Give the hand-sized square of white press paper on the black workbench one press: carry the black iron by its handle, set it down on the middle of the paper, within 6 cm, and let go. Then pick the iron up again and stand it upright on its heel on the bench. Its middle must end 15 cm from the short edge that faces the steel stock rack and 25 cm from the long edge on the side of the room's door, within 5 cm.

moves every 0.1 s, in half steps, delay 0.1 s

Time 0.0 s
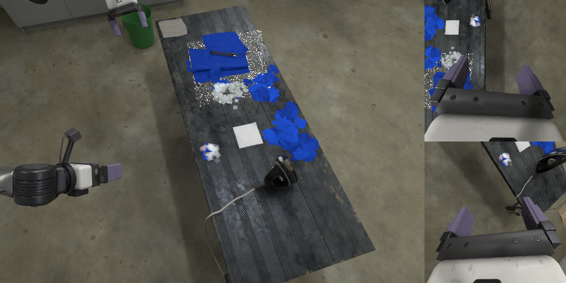C563 R431667315543577547590462479094e331626307 L431666447527571434404523486094e340651491

hold
B500498503
B500494510
B500488520
B500481531
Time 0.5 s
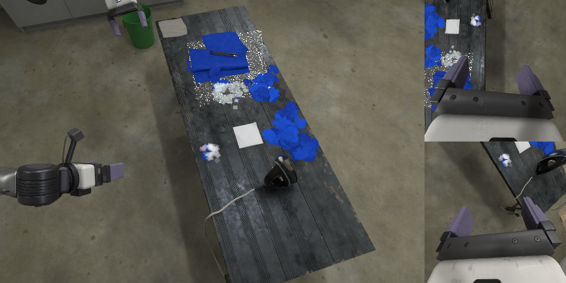C563 R435667316542577548591462482094e335626304 L431666448529571435404523483094e339651489

B499474540
B498469549
B497464557
B495459564
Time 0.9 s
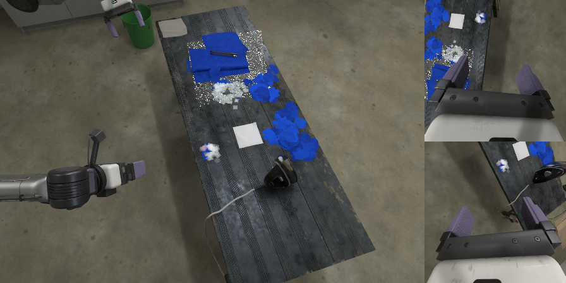C563 R451667317534577554592462495094e354626291 L428666447538571440408523469094e331651474

B492455569
B488452574
B485450578
B483449580
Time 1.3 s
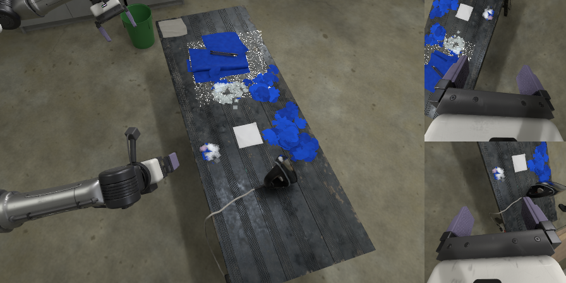C563 R472667320521577560591462516094e383626274 L421666443550571450417523450094e320651448

B479450580
B476452580
B475455578
B473459574
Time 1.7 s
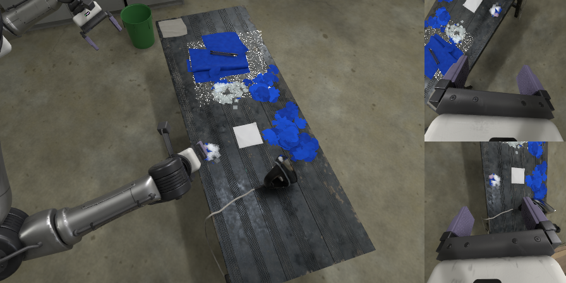C563 R489667327507577563585462537094e413626261 L410666434561570463431523431094e311651415

B472464570
B474469563
B476473557
B478478549
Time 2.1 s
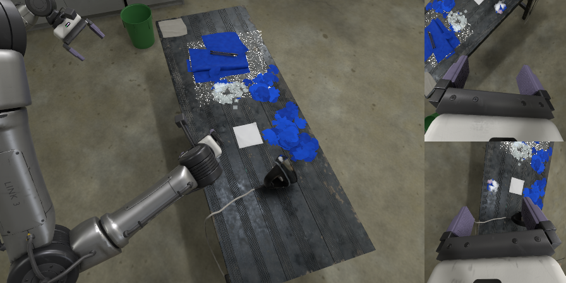C563 R497667335494577563576462553094e435626256 L399666424567570476446523419094e305651386

B481484540
B486488531
B491492521
B495496511
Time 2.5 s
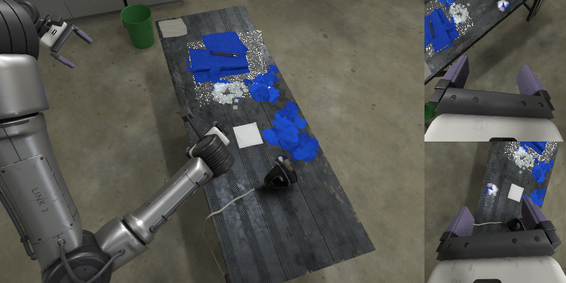C563 R499667340488577563570462560094e446626254 L393666419569570483454523414094e303651372

hold
hold
hold
hold
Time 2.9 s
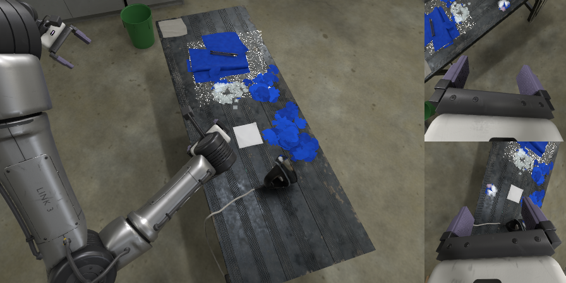C563 R499667340488577563570462561094e446626254 L393666419569571483455523414094e303651371

hold
R508496497506508501500
R517490494512516503500
R523486491518522504500
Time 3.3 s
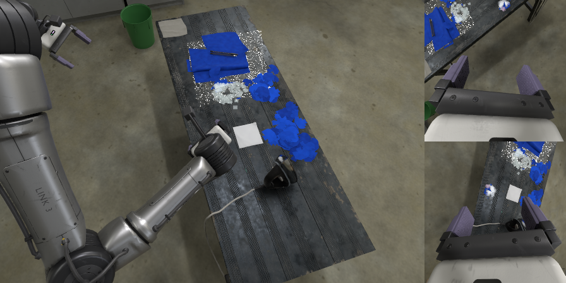C563 R501666339490574566574461555094e444627255 L393666419569571483455523414094e303651371

R530482490522528505500
R532482488524530505500
R532482488524530505500
R532482488522530505500
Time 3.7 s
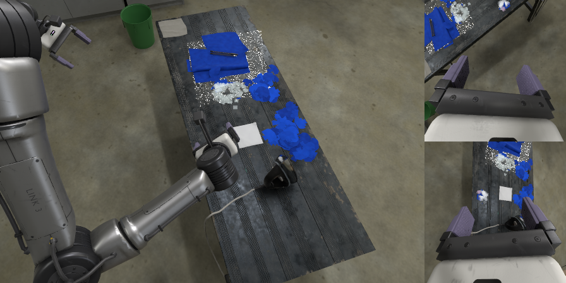C563 R507662337503562579585456531094e437630257 L392666418569571483455523414094e303651371

R532482486522530505500
R532480486524530505500
R532480486524530505500
R532482486522530505500
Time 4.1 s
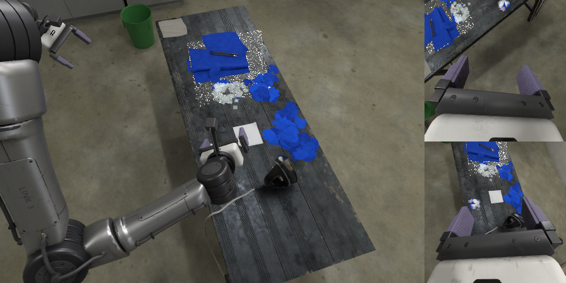C563 R514658334519548585590457504094e431634261 L392666418569571483455523414094e303651371

R532482486522530505500
R532480486524532505500
R532480486524530505500
R532482484524530505500
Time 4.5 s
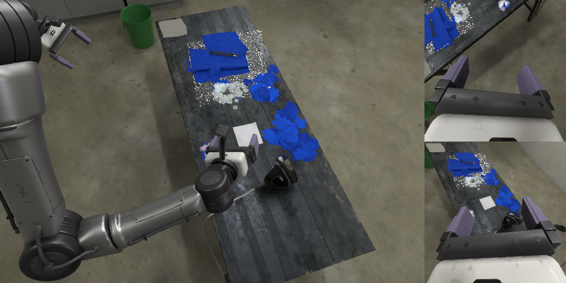C563 R521654331537535586590463476094e426638266 L392666418569571483455523414094e303651371

R532482484522530503500
R532482484522530505500
R532480484524530505500
R533480482524530505500
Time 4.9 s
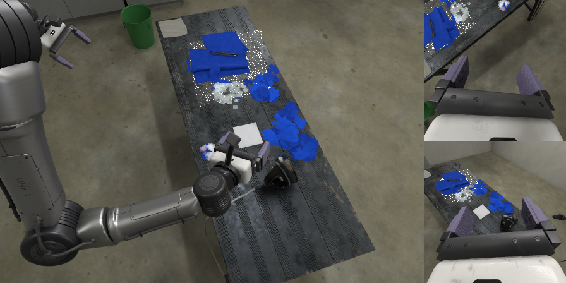C563 R529650327555522580583473451094e423641273 L392666418569571483455523414094e303651371

R533482482522530505500
R533482482522530505500
R531482482522530505500
R531482482524532505500
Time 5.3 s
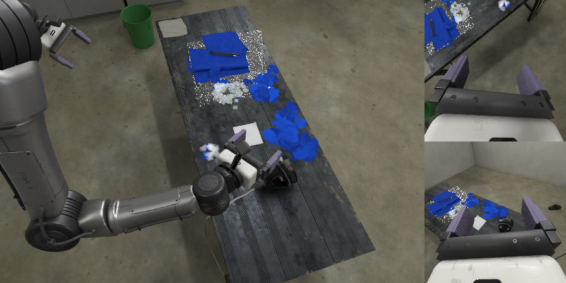C563 R536646323571512569570486430094e422644279 L393666418569571483455523414094e303651371

R531484480522530505500
R526486483518526502500
R520488486514520502500
R511492493510510501500
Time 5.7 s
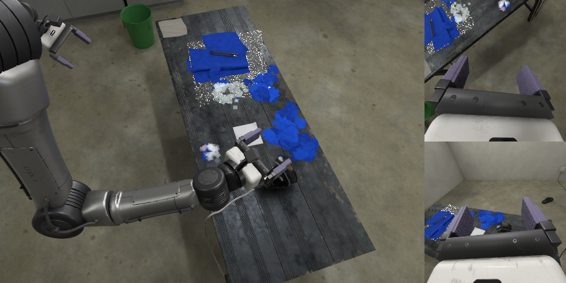C563 R541643320583505555555498417094e422647285 L393666418569571483455523414094e303651371

hold
R500500500
hold
hold
hold
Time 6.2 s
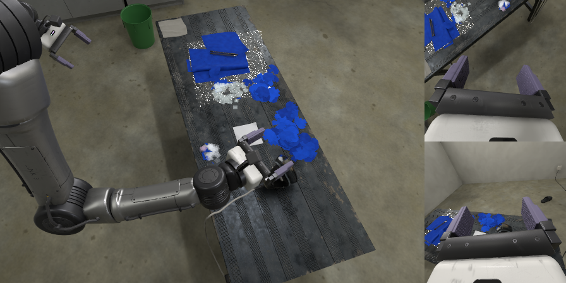C563 R542642319584505554554500416094e422647286 L393666418569571483455523414094e303651371

R500502500 L500502500
R500508500e499508506 L500506500e500506500
R500514500e499516506 L500514500e500514500
R500522500e500524502 L500522500e500524500
R500528500e500530498 L500528500e500530500
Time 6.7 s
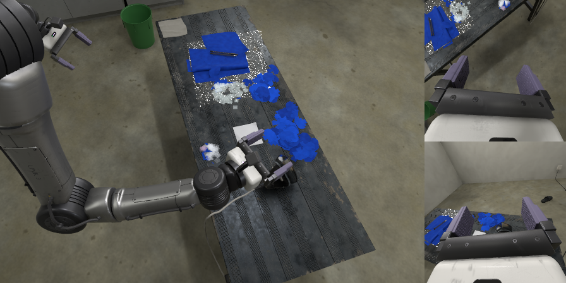C563 R542645319584505554554500416094e422650287 L393669419569571483455523414094e303654371

R500534500e500536498 L500534500e500536500
R500540500e500540500 L500540500e500540500
R500548500e498542502 L500546500e500542498
R500554500e498542504 L500554500e498542498
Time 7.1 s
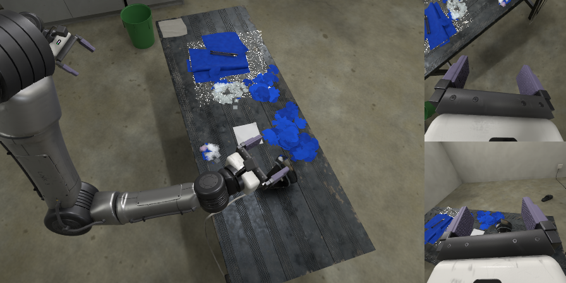C563 R542654319584505554554500416094e422659287 L393678418569571483455523414094e303662371

R500548500e498542502 L500548500e498540498
R500540500e500540500 L500540500e500540500
R500536500e500540498 L500538500e500540500
R500538500e500540498 L500540500e500542500
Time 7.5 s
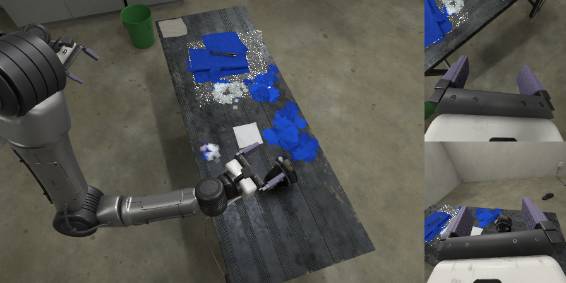C563 R542664319584505554554500416094e422667287 L393687418569571483455523414094e303671371

R500542500e500542500 L500540500e500542500
R500544500e500542500 L500542500e500542500
R500544500e500542500 L500544500e500542500
R500540500e500542500 L500542500e500542500
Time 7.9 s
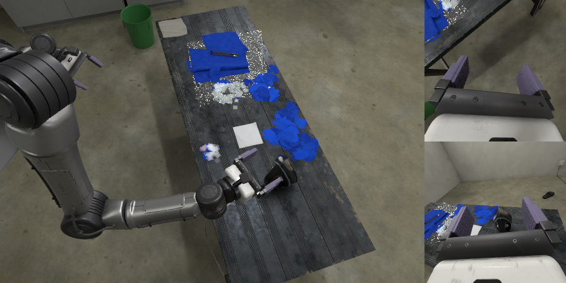C563 R542673319584505554554500416094e422677287 L393697418569571483455523414094e303680370

R500542500e500542500 L500542500e500542500
R500542500e500542500 L500540500e500542500
R500540500e500542500 L500540500e500542500
R500542500e500542500 L500542500e500542500
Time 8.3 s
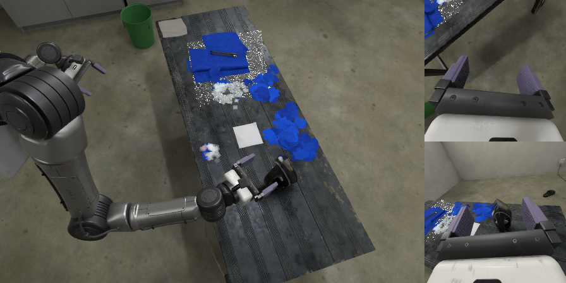C563 R542682319584505554554500416094e422686287 L393705418569571483455523414094e303689370

R500542500e500542500 L500542500e500542500
R500540500e500542500 L500540500e500542500
R500542500e500542500 L500542500e500542500
R500542500e500542500 L500542500e500542500
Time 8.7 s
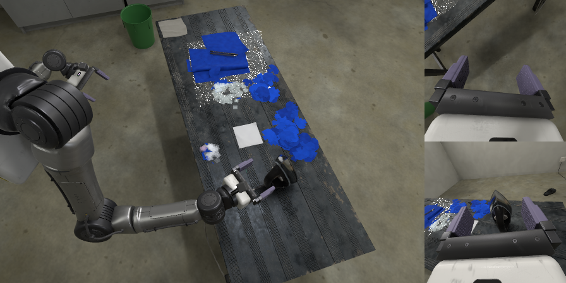C563 R542691319584505554554500416094e422695287 L393715418569571483455523414094e303698370

R500542500e498542500 L500542500e500542500
R500540500e500542500 L500540500e500542500
R500542500e500542500 L500542500e500542500
R500544500e500542500 L500544500e500542500
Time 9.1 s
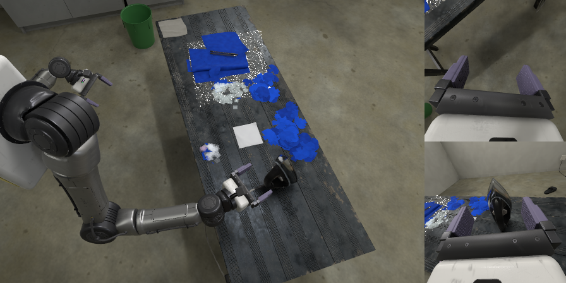C563 R542700319584505554554500416094e422704287 L393724418569571483455523414094e303707370

R500542500e500542498 L500542500e500542500
R500538500e500542498 L500538500e500542500
R500542500e500542500 L500542500e500542500
R500542500e500542500 L500542500e500542500
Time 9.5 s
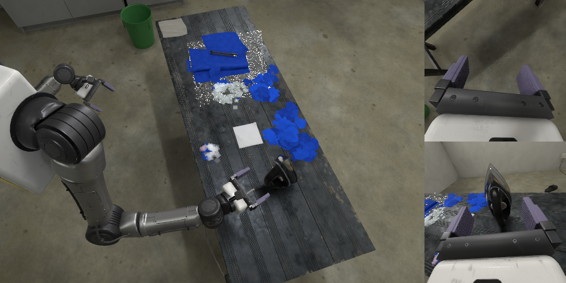C563 R542709319584505554554500416094e422713287 L393733418569571483455523414094e303717370

R500542500e500542500 L500542500e500542500
R500540498e500542500 L500540500e500542500
R500542500e500542500 L500542500e500542500
R500542500e498542500 L500542500e500542500
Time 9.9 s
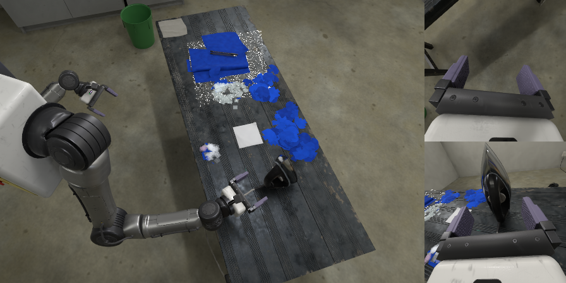C563 R542719319584505554554500416094e422722287 L393742418569571483455523414094e303726370

R500544500e498542500 L500544500e500542500
R500540500e500542500 L500540500e500542500
R500534500e500540498 L500534500e500540502
R500526500e501538496 L500526500e499538504
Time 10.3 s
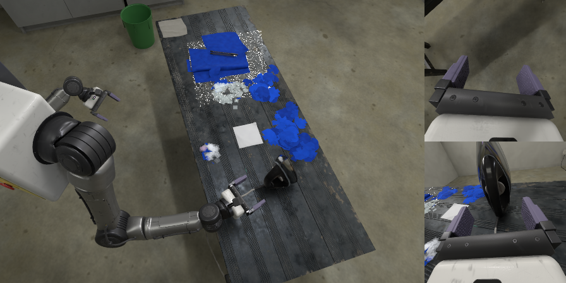C563 R542727319584505554554500416094e422731287 L393750418569571483455523414094e303735371

R500520500e500526498 L500520500e500526502
R500512500e500514500 L500512500e500514500
hold
hold
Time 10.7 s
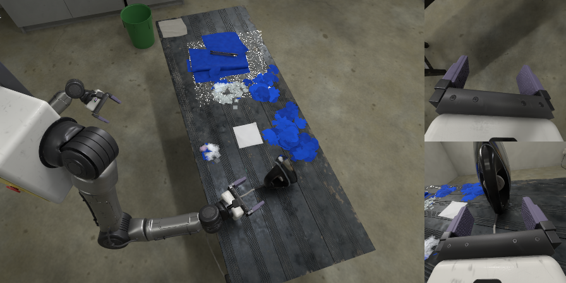C563 R542730319584505554554500416094e422735286 L393753418569571483455523414094e303739371

R502502502500502502469
R511506511
R524510521498502504500
R538512531495502505500
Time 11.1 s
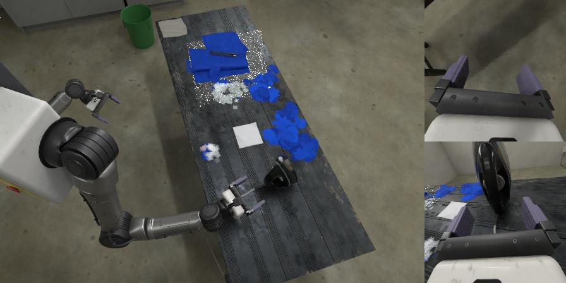C563 R544731322584507553553500415094e424736288 L392753418569571483455523414094e303738371

R550512537495504507500
R554512537497504508500
R554510535498504504500
R545510526498502502500
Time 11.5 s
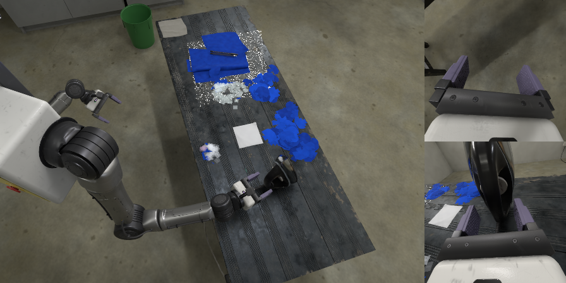C563 R555733330585511551551500414063e435738296 L393753418569571483455523414094e303738371

R534508518498500502460
R521504511500500500460
R511502507500500500460
hold
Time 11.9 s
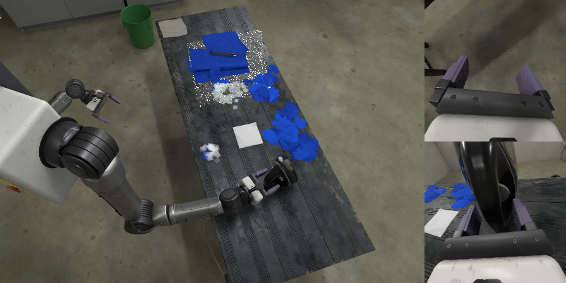C563 R561734333585512551551500414056e441738299 L393753418569571483455523414094e303738371

R502500502500500500460
R500500500500500500460
R500500500500500500462
hold
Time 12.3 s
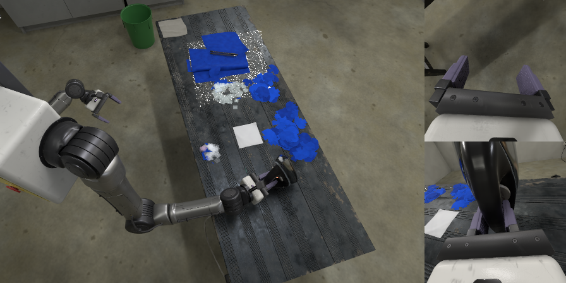C563 R561734333585512551551500414029e441738299 L393753418569571483455523414094e303738371

hold
R506494503497500506500
R513488508492500513500
R521484513487500521500
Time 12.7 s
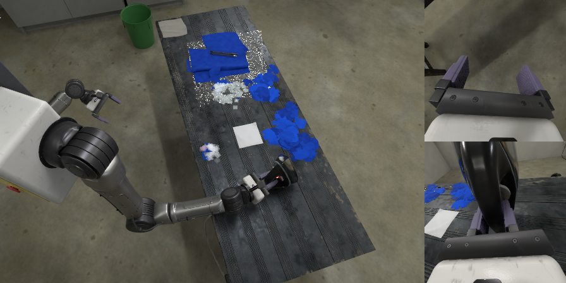C563 R562733334584518551551500414029e443738302 L392753418569571483455523414094e303738371

R526482515485500522500
R532480518485500526500
R534480520482500528500
R536484521482500528500e571482529
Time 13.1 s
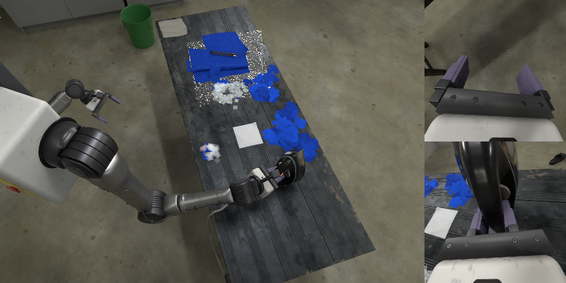C563 R568730337578542547551500414029e455736308 L392753418569571483455523414094e303738371

R537486523482500528500e573476527
R537490523482500528500
R537492523484500528500
R537496523484500528500
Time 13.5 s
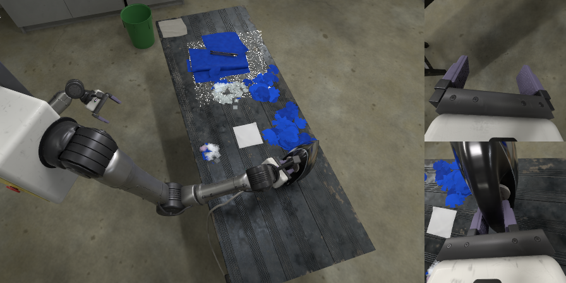C563 R576727342565565539551500414029e471730313 L392753418569571483455523414094e303738371

R537496525482498528500
R535488529482498530500
R530476532484496528500
R522462537485486522500
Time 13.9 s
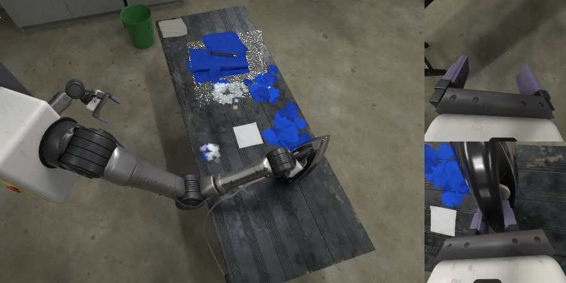C563 R582726348546584529552500415029e488720317 L392753418569571483455523414094e303738371

R512452536488478519500
R504460535488472515500 L504500501
R500472534491468511500e536462503
R493486535491468511500e530468502
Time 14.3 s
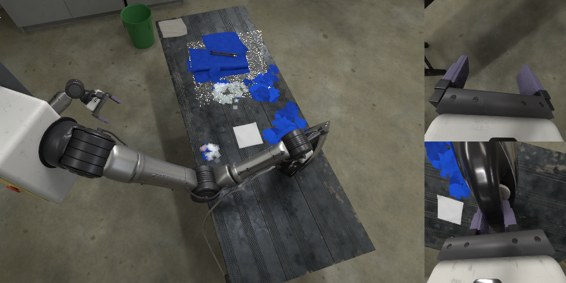C563 R583719355530591528568500427029e498710320 L392753418569571483455523414094e303738371

R491490535489468511500
R489494537487466510500
R487494537487466508500
R485498536487468508500
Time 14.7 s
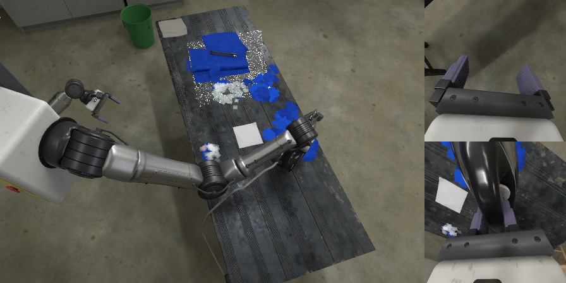C563 R580719363515596524584500446029e503704322 L392753418569571483455523414094e303738371

R481498536487468508500
R479498536485468508500
R477498535483468506500
R477500537483468506500
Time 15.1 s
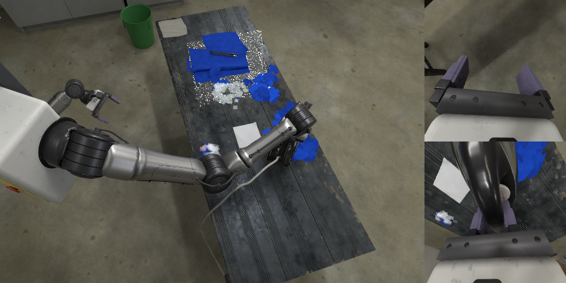C563 R575720371506599514595499468029e505700326 L392753418569571483455523414094e303738371

R475500535483468506500
R474500533483468504500
R472500533484466502500
R470502532484468502500
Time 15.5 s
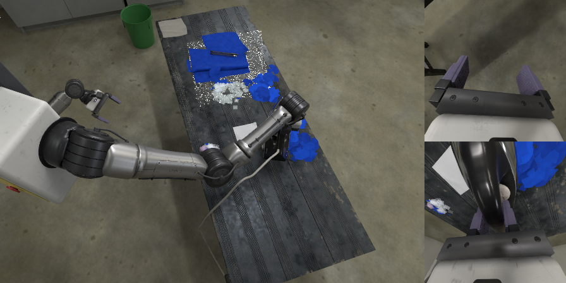C563 R569722378501600502600499492029e506699330 L392753418569571483455523414094e303738371

R470504530484468502500
R472504529482468500500
R472504529482468500500
R472504527482468498500
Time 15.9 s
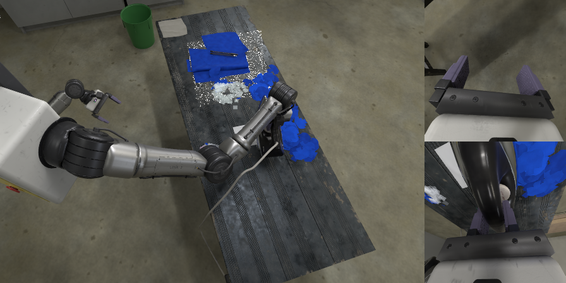C563 R562724384502599490599500516029e505699334 L392753418569571483455523414094e303738371

R473506525482466496500
R475508521482466496500
R475512519482468496500
R477514519483468494500e498502500
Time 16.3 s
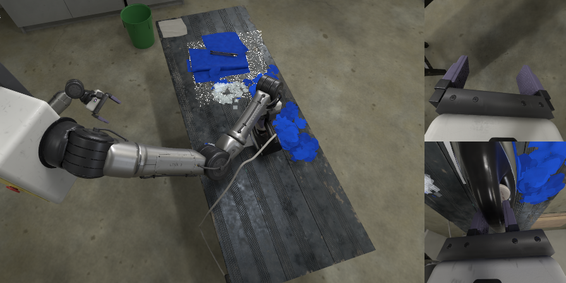C563 R556727389510597479592499540029e504701335 L392753418569571483455523414094e303738371

R478516517483470492500e498502498
R482516514483474492500
R484518512483480492500
R489514511485488492500
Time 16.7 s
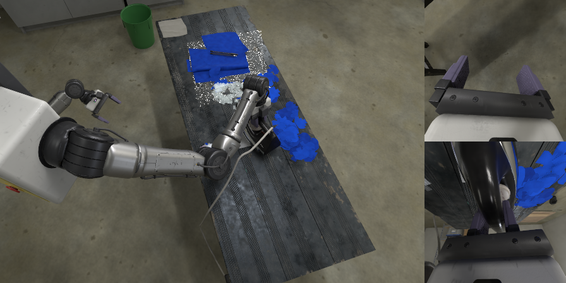C563 R551732392521593470582500557029e503702335 L392753418569571483455523414094e303738371

R493510509487494492500
R497502506
hold
hold
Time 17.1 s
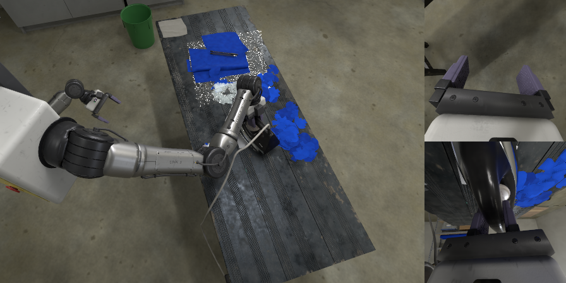C563 R550734393525591467581500559029e502703336 L392753418569571483455523414094e303738371

hold
hold
R502494500496500499500
R504494502
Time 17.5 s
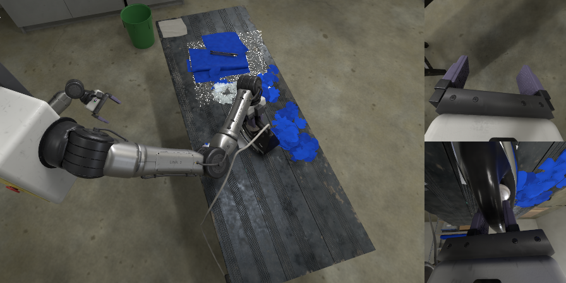C563 R550734393525591466581500559029e502702336 L392753418569571483455523414094e303738371

hold
hold
hold
R502506500498498500500
R502518500
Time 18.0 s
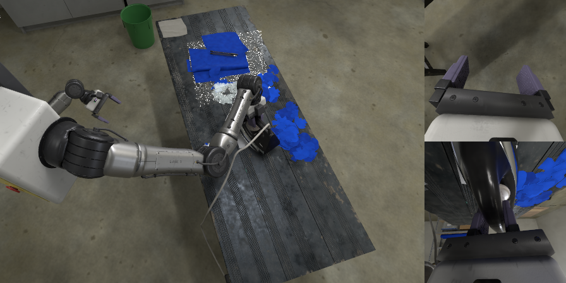C563 R550734393525591466581500559029e502703336 L392753418569571483455523414094e303738371

R502524500
R502520502
R502514502
R502508502498498500500
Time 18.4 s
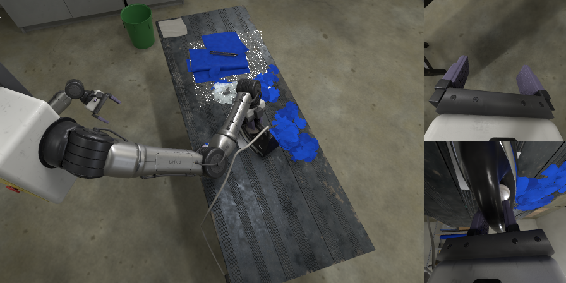C563 R550740393525591466580500559029e501704337 L392753418569571483455523414094e303738371

R502508502
R500508500
hold
hold
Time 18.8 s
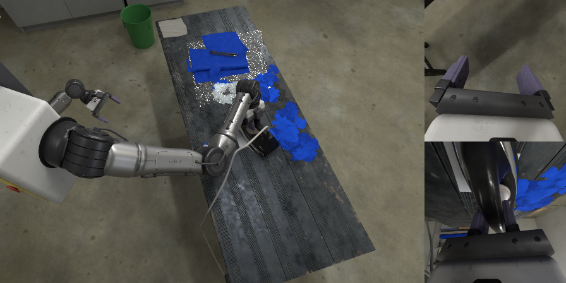C563 R550741393526590465580500560029e500704337 L393753418569571483455523414094e303738371

R500510498502500502510
R500510498502500502506
hold
hold
R498502500502500500526
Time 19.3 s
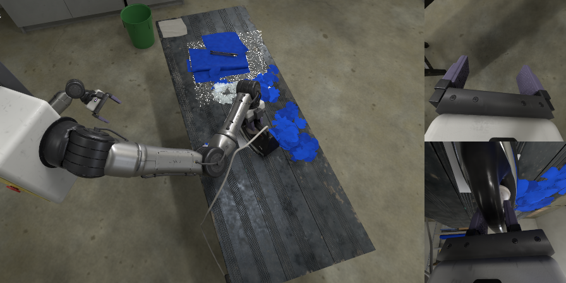C563 R551742393525590465580500560036e500705337 L393753418569571483455523414094e303738371

R495488505
R493474511
R490456517
R485446520e510482513
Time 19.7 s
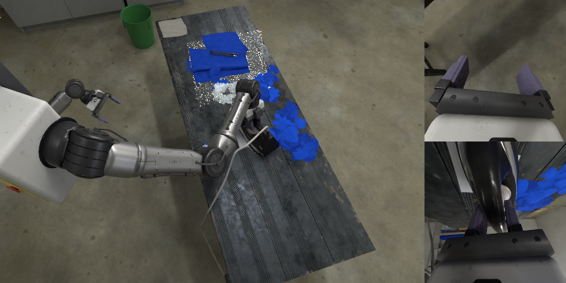C563 R549738394526591466580500560037e501704338 L393753418569571483455523414094e303738371

R485448520e519472508
R490458517e530460500
R495474509e525468497
R498488502e510484497
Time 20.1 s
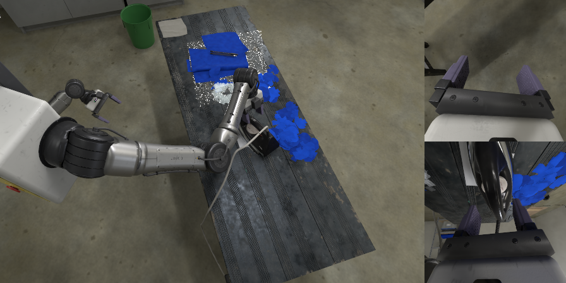C563 R547728398526590466580499560062e505697338 L392753418569571483455523414094e303739371

hold
hold
hold
hold
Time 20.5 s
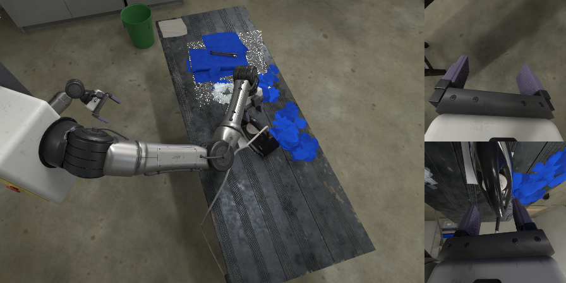C563 R546727398525591466580500560062e506696338 L392753418569571483455523414094e303738371

hold
hold
hold
R498500498
hold
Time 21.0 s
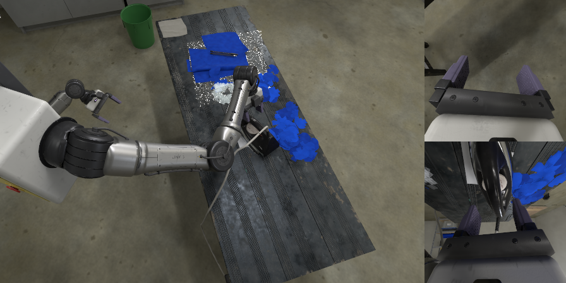C563 R546727398525591466580500560062e506697338 L392753418569571483455523414094e303738371

R500500500
hold
hold
R504514497
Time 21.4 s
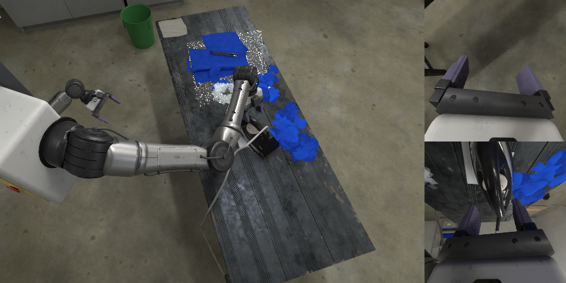C563 R546727398525591466580500560062e506697338 L393753418569571483455523414094e303738371

R509530491
R512544483
R512550481500500502500
R510544483
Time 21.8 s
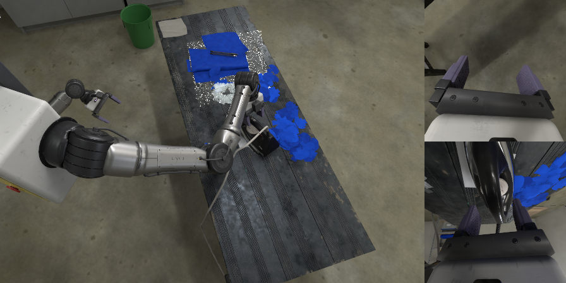C563 R549736395525591466580500559062e505699336 L393753418569571483455523414094e303738371

R510532487500500500460
R507522493500500500460
R502514496500500500460
hold
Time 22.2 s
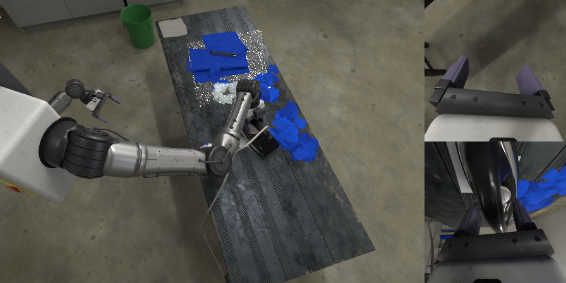C563 R550741393525591466580501559061e504700335 L393753418569571483455523414094e303738371

R500500500500500500460
R500500500500500500460
R500500500500500500460
R500500500500500500466
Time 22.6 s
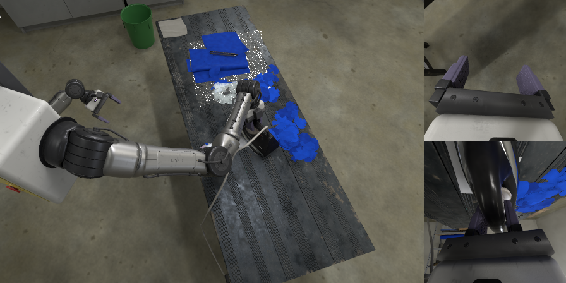C563 R550741393525591466580500559029e504700335 L393753418569571483455523414094e303738371

hold
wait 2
R500488498
R502476498
R505460495500500498500
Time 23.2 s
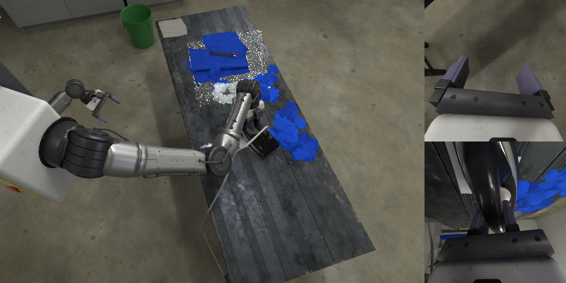C563 R550741393524591466580500559029e504700334 L392753418569571483455523414094e303738371

R509446489502504500500
R515438480505512505500
R518440470511520507500e520476472
R521448462515524508500e526468457
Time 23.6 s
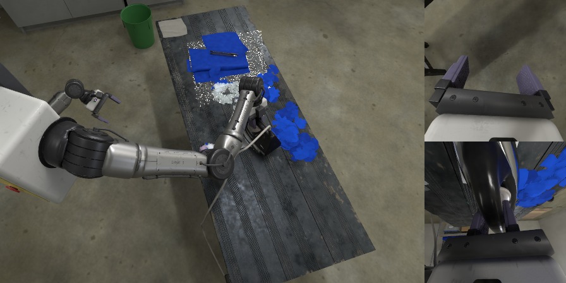C563 R551730390520593469584500554029e507696330 L392753418569571483455523414094e303738371

R524456455517526510500e529460445
R527460449519528508500e528454435
R529464445519528506500e527448427
R532468440519528506500e524440420
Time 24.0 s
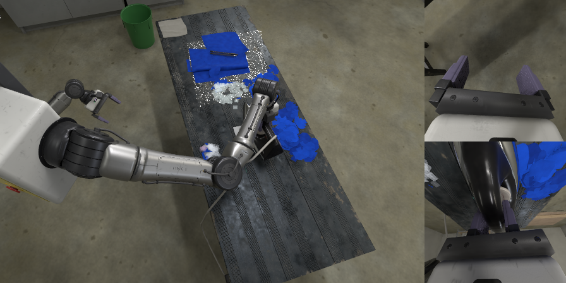C563 R556722380508598481593499536029e513688316 L392753418569571483455523414094e303738371

R535470434519528506500e516446421
R537470430522528505500e508456422
R539474428522528505500
R540476426520528503500
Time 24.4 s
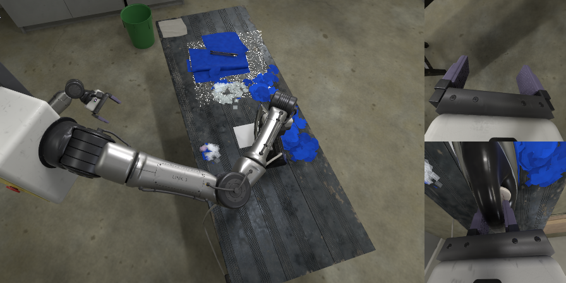C563 R563717366501600498599500515029e515679299 L392753418569571483455523414094e303739371

R542478425520528501500
R542482425520528499500
R542486423520528499500
R544488423520528499500
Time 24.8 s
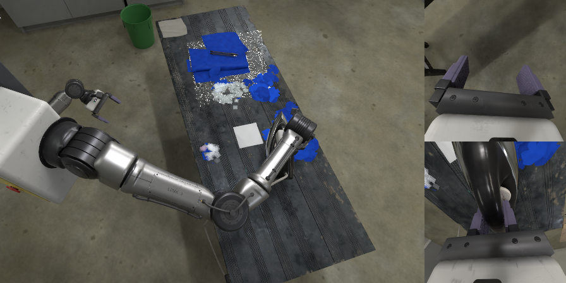C563 R572714350501599514600500494029e511681288 L392753418569571483455523414094e303739371

R544490425523528497500
R544492427523528495500
R542494427521528493500
R541498431521528493500
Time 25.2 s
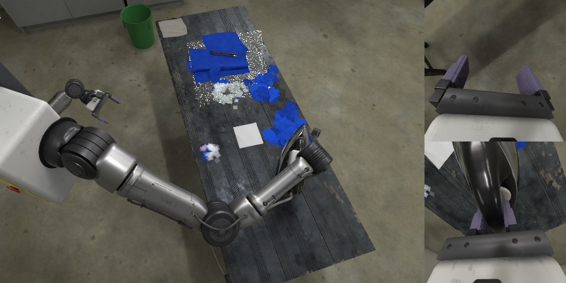C563 R581714334509595530596500472029e506688282 L392753418569571483455523414094e303739371

R539500434521528491500
R538502440521526491500
R535504444520526488500
R535504450520528486500
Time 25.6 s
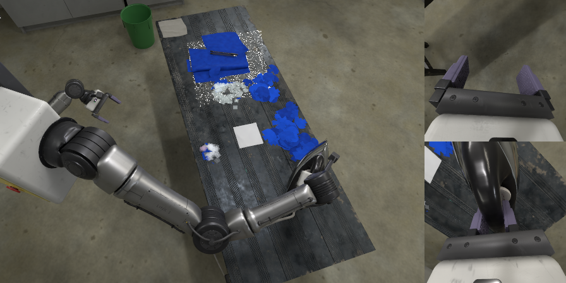C563 R589715320522588541588500453029e501693280 L392753418569571483455523414094e303739371

R530506455520528486500
R525508463518524488500
R522510471513520490500
R519512478509514491500
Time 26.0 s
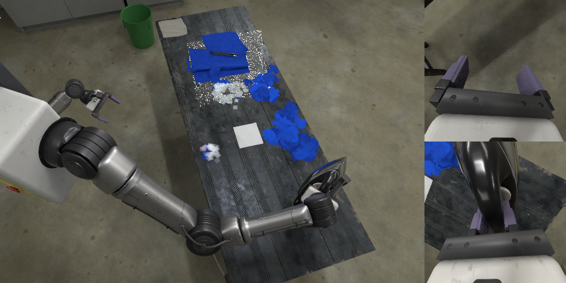C563 R595718310538580546577500436029e497698279 L392753418569571483455523414094e303739371

R514514484505508495500
R507508491
R502498496502500498500
hold
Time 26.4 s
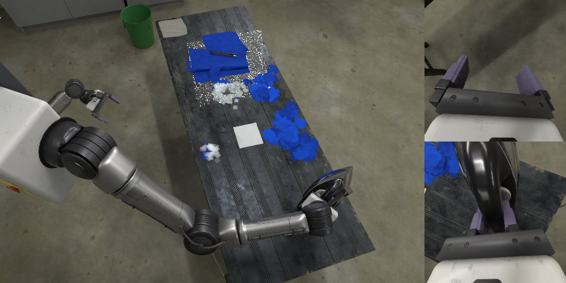C563 R597721307543578546574500432029e497700280 L392753418569571483455523414094e303739371

hold
R504494501502500498500
hold
R502500500
R502512500504500497500
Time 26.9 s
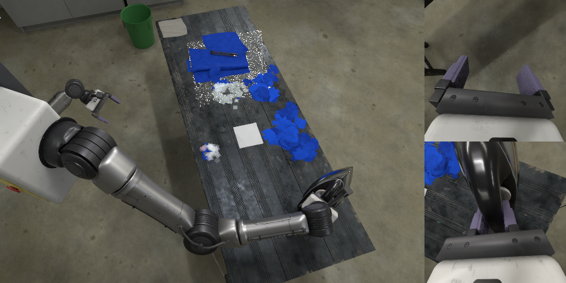C563 R597721307543577547574500432029e497700280 L392753418569571483455523414094e303739371

R500520498
R499520496505500495500
R495514491509500491500
R490510487514500488500
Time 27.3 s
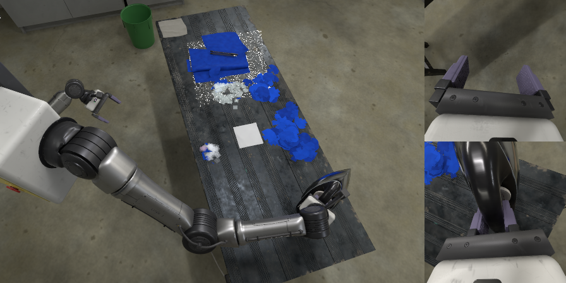C563 R596726307546574549573500432029e494704281 L392753418569571483455523414094e303739371

R484504480516500484500
R479504475521500480500
R475506473523500477500
R473508472523500475500
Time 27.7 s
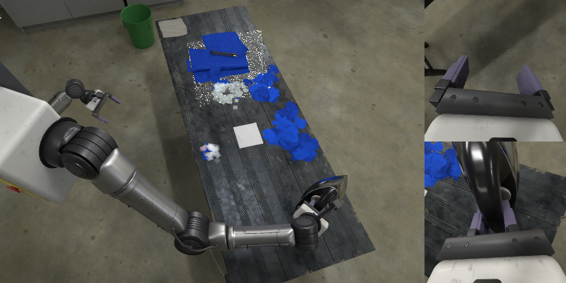C563 R592727302554560559573501432029e485712280 L392753418569571483455523414094e303739371

R473510472523500477500
R475512475523500479500
R477514475523498479500
R477516475523498477500
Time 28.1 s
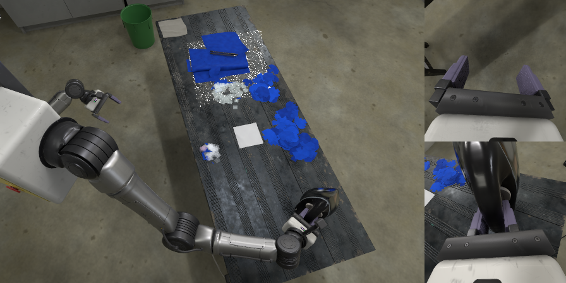C563 R587729296563537568573501432029e477720284 L392753418569571483455523414094e303739371

R479518477521500478500
R482518480519500480500
R486516484516500486500
R491512489509500491500
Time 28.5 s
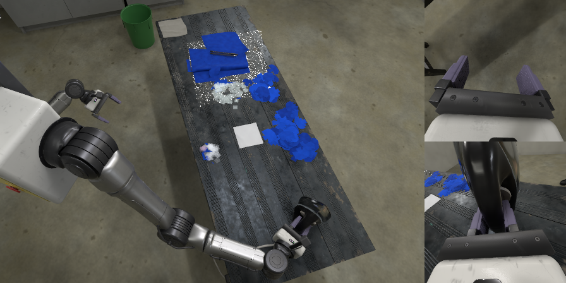C563 R582733291567514573573500432029e475723288 L392753418569571483455523414094e303739371

R497510494504500497500
hold
hold
hold
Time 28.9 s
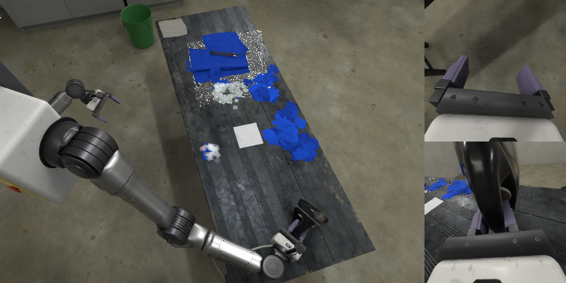C563 R581733290567509573574501432029e475723288 L393753418569571483455523414094e303739371

hold
R500512500496500501510
R500512500496500499506
hold
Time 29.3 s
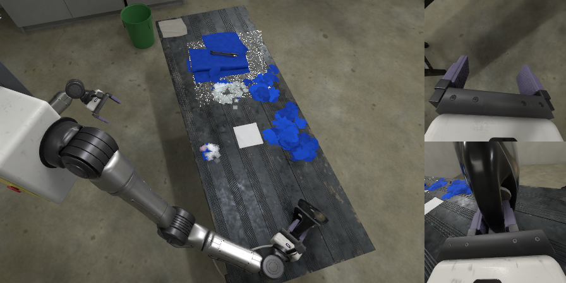C563 R581733290567510574574501433029e475723288 L393753419569571483455523414094e303739371

hold
hold
hold
R498498498500500500540
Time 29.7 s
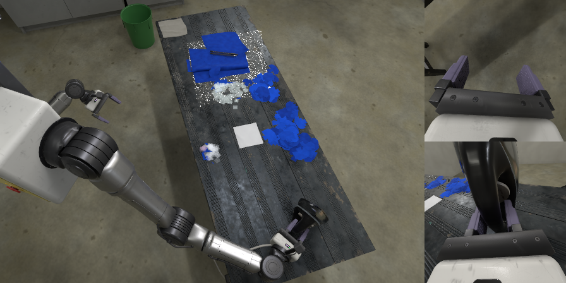C563 R581735290567510573574500432035e475723288 L392753418569571483455523414094e303739371

R489496489500500502540
R477494475500500502540
R463490459500500500540
R450478447500500500540
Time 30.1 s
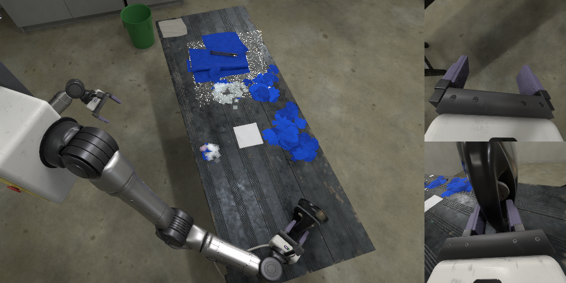C563 R578734287567510573574500432050e471724285 L393753419569571483455523414094e303739371

R441462440500500500540
R441448438
R447438443
R456436452
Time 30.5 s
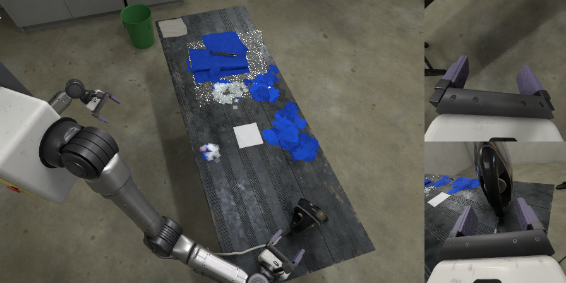C563 R566725273568510573573500432086e461725277 L392753418569571483455523414094e303739371

R466442463
R478460479
R491482493
hold
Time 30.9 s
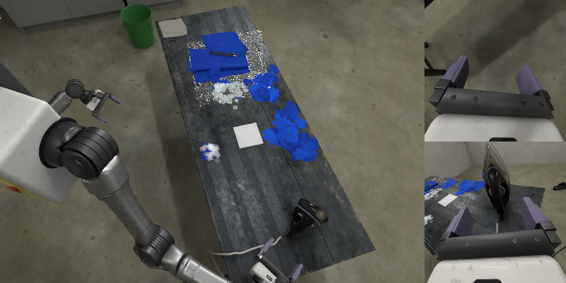C563 R559714267567511573573500432094e458724272 L392753418569571483455523414094e303739371

hold
hold
hold
hold
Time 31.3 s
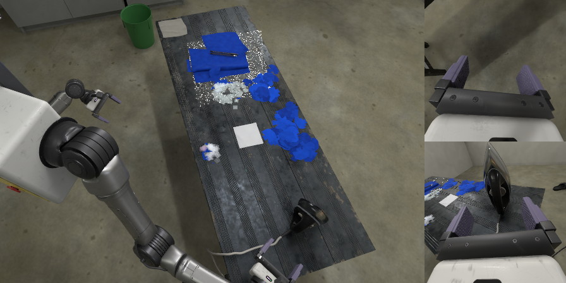C563 R559714267567510573574500432094e458724272 L393753418569571483455523414094e303739371

hold
hold
hold
hold
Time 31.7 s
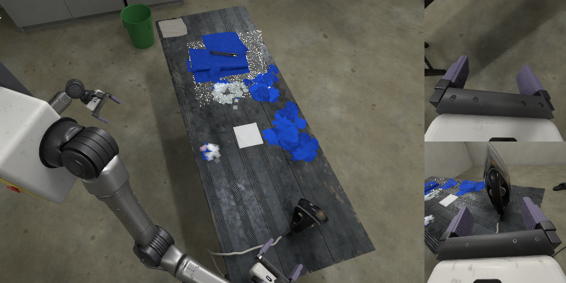C563 R559714267567510573574500432094e458724273 L393753418569571483455523414094e303739371

hold
hold
hold
hold
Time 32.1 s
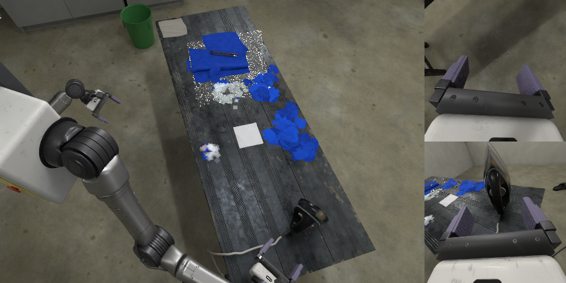C563 R559714267567510573574500432094e458724273 L393753418569571483455523414094e303739371

done
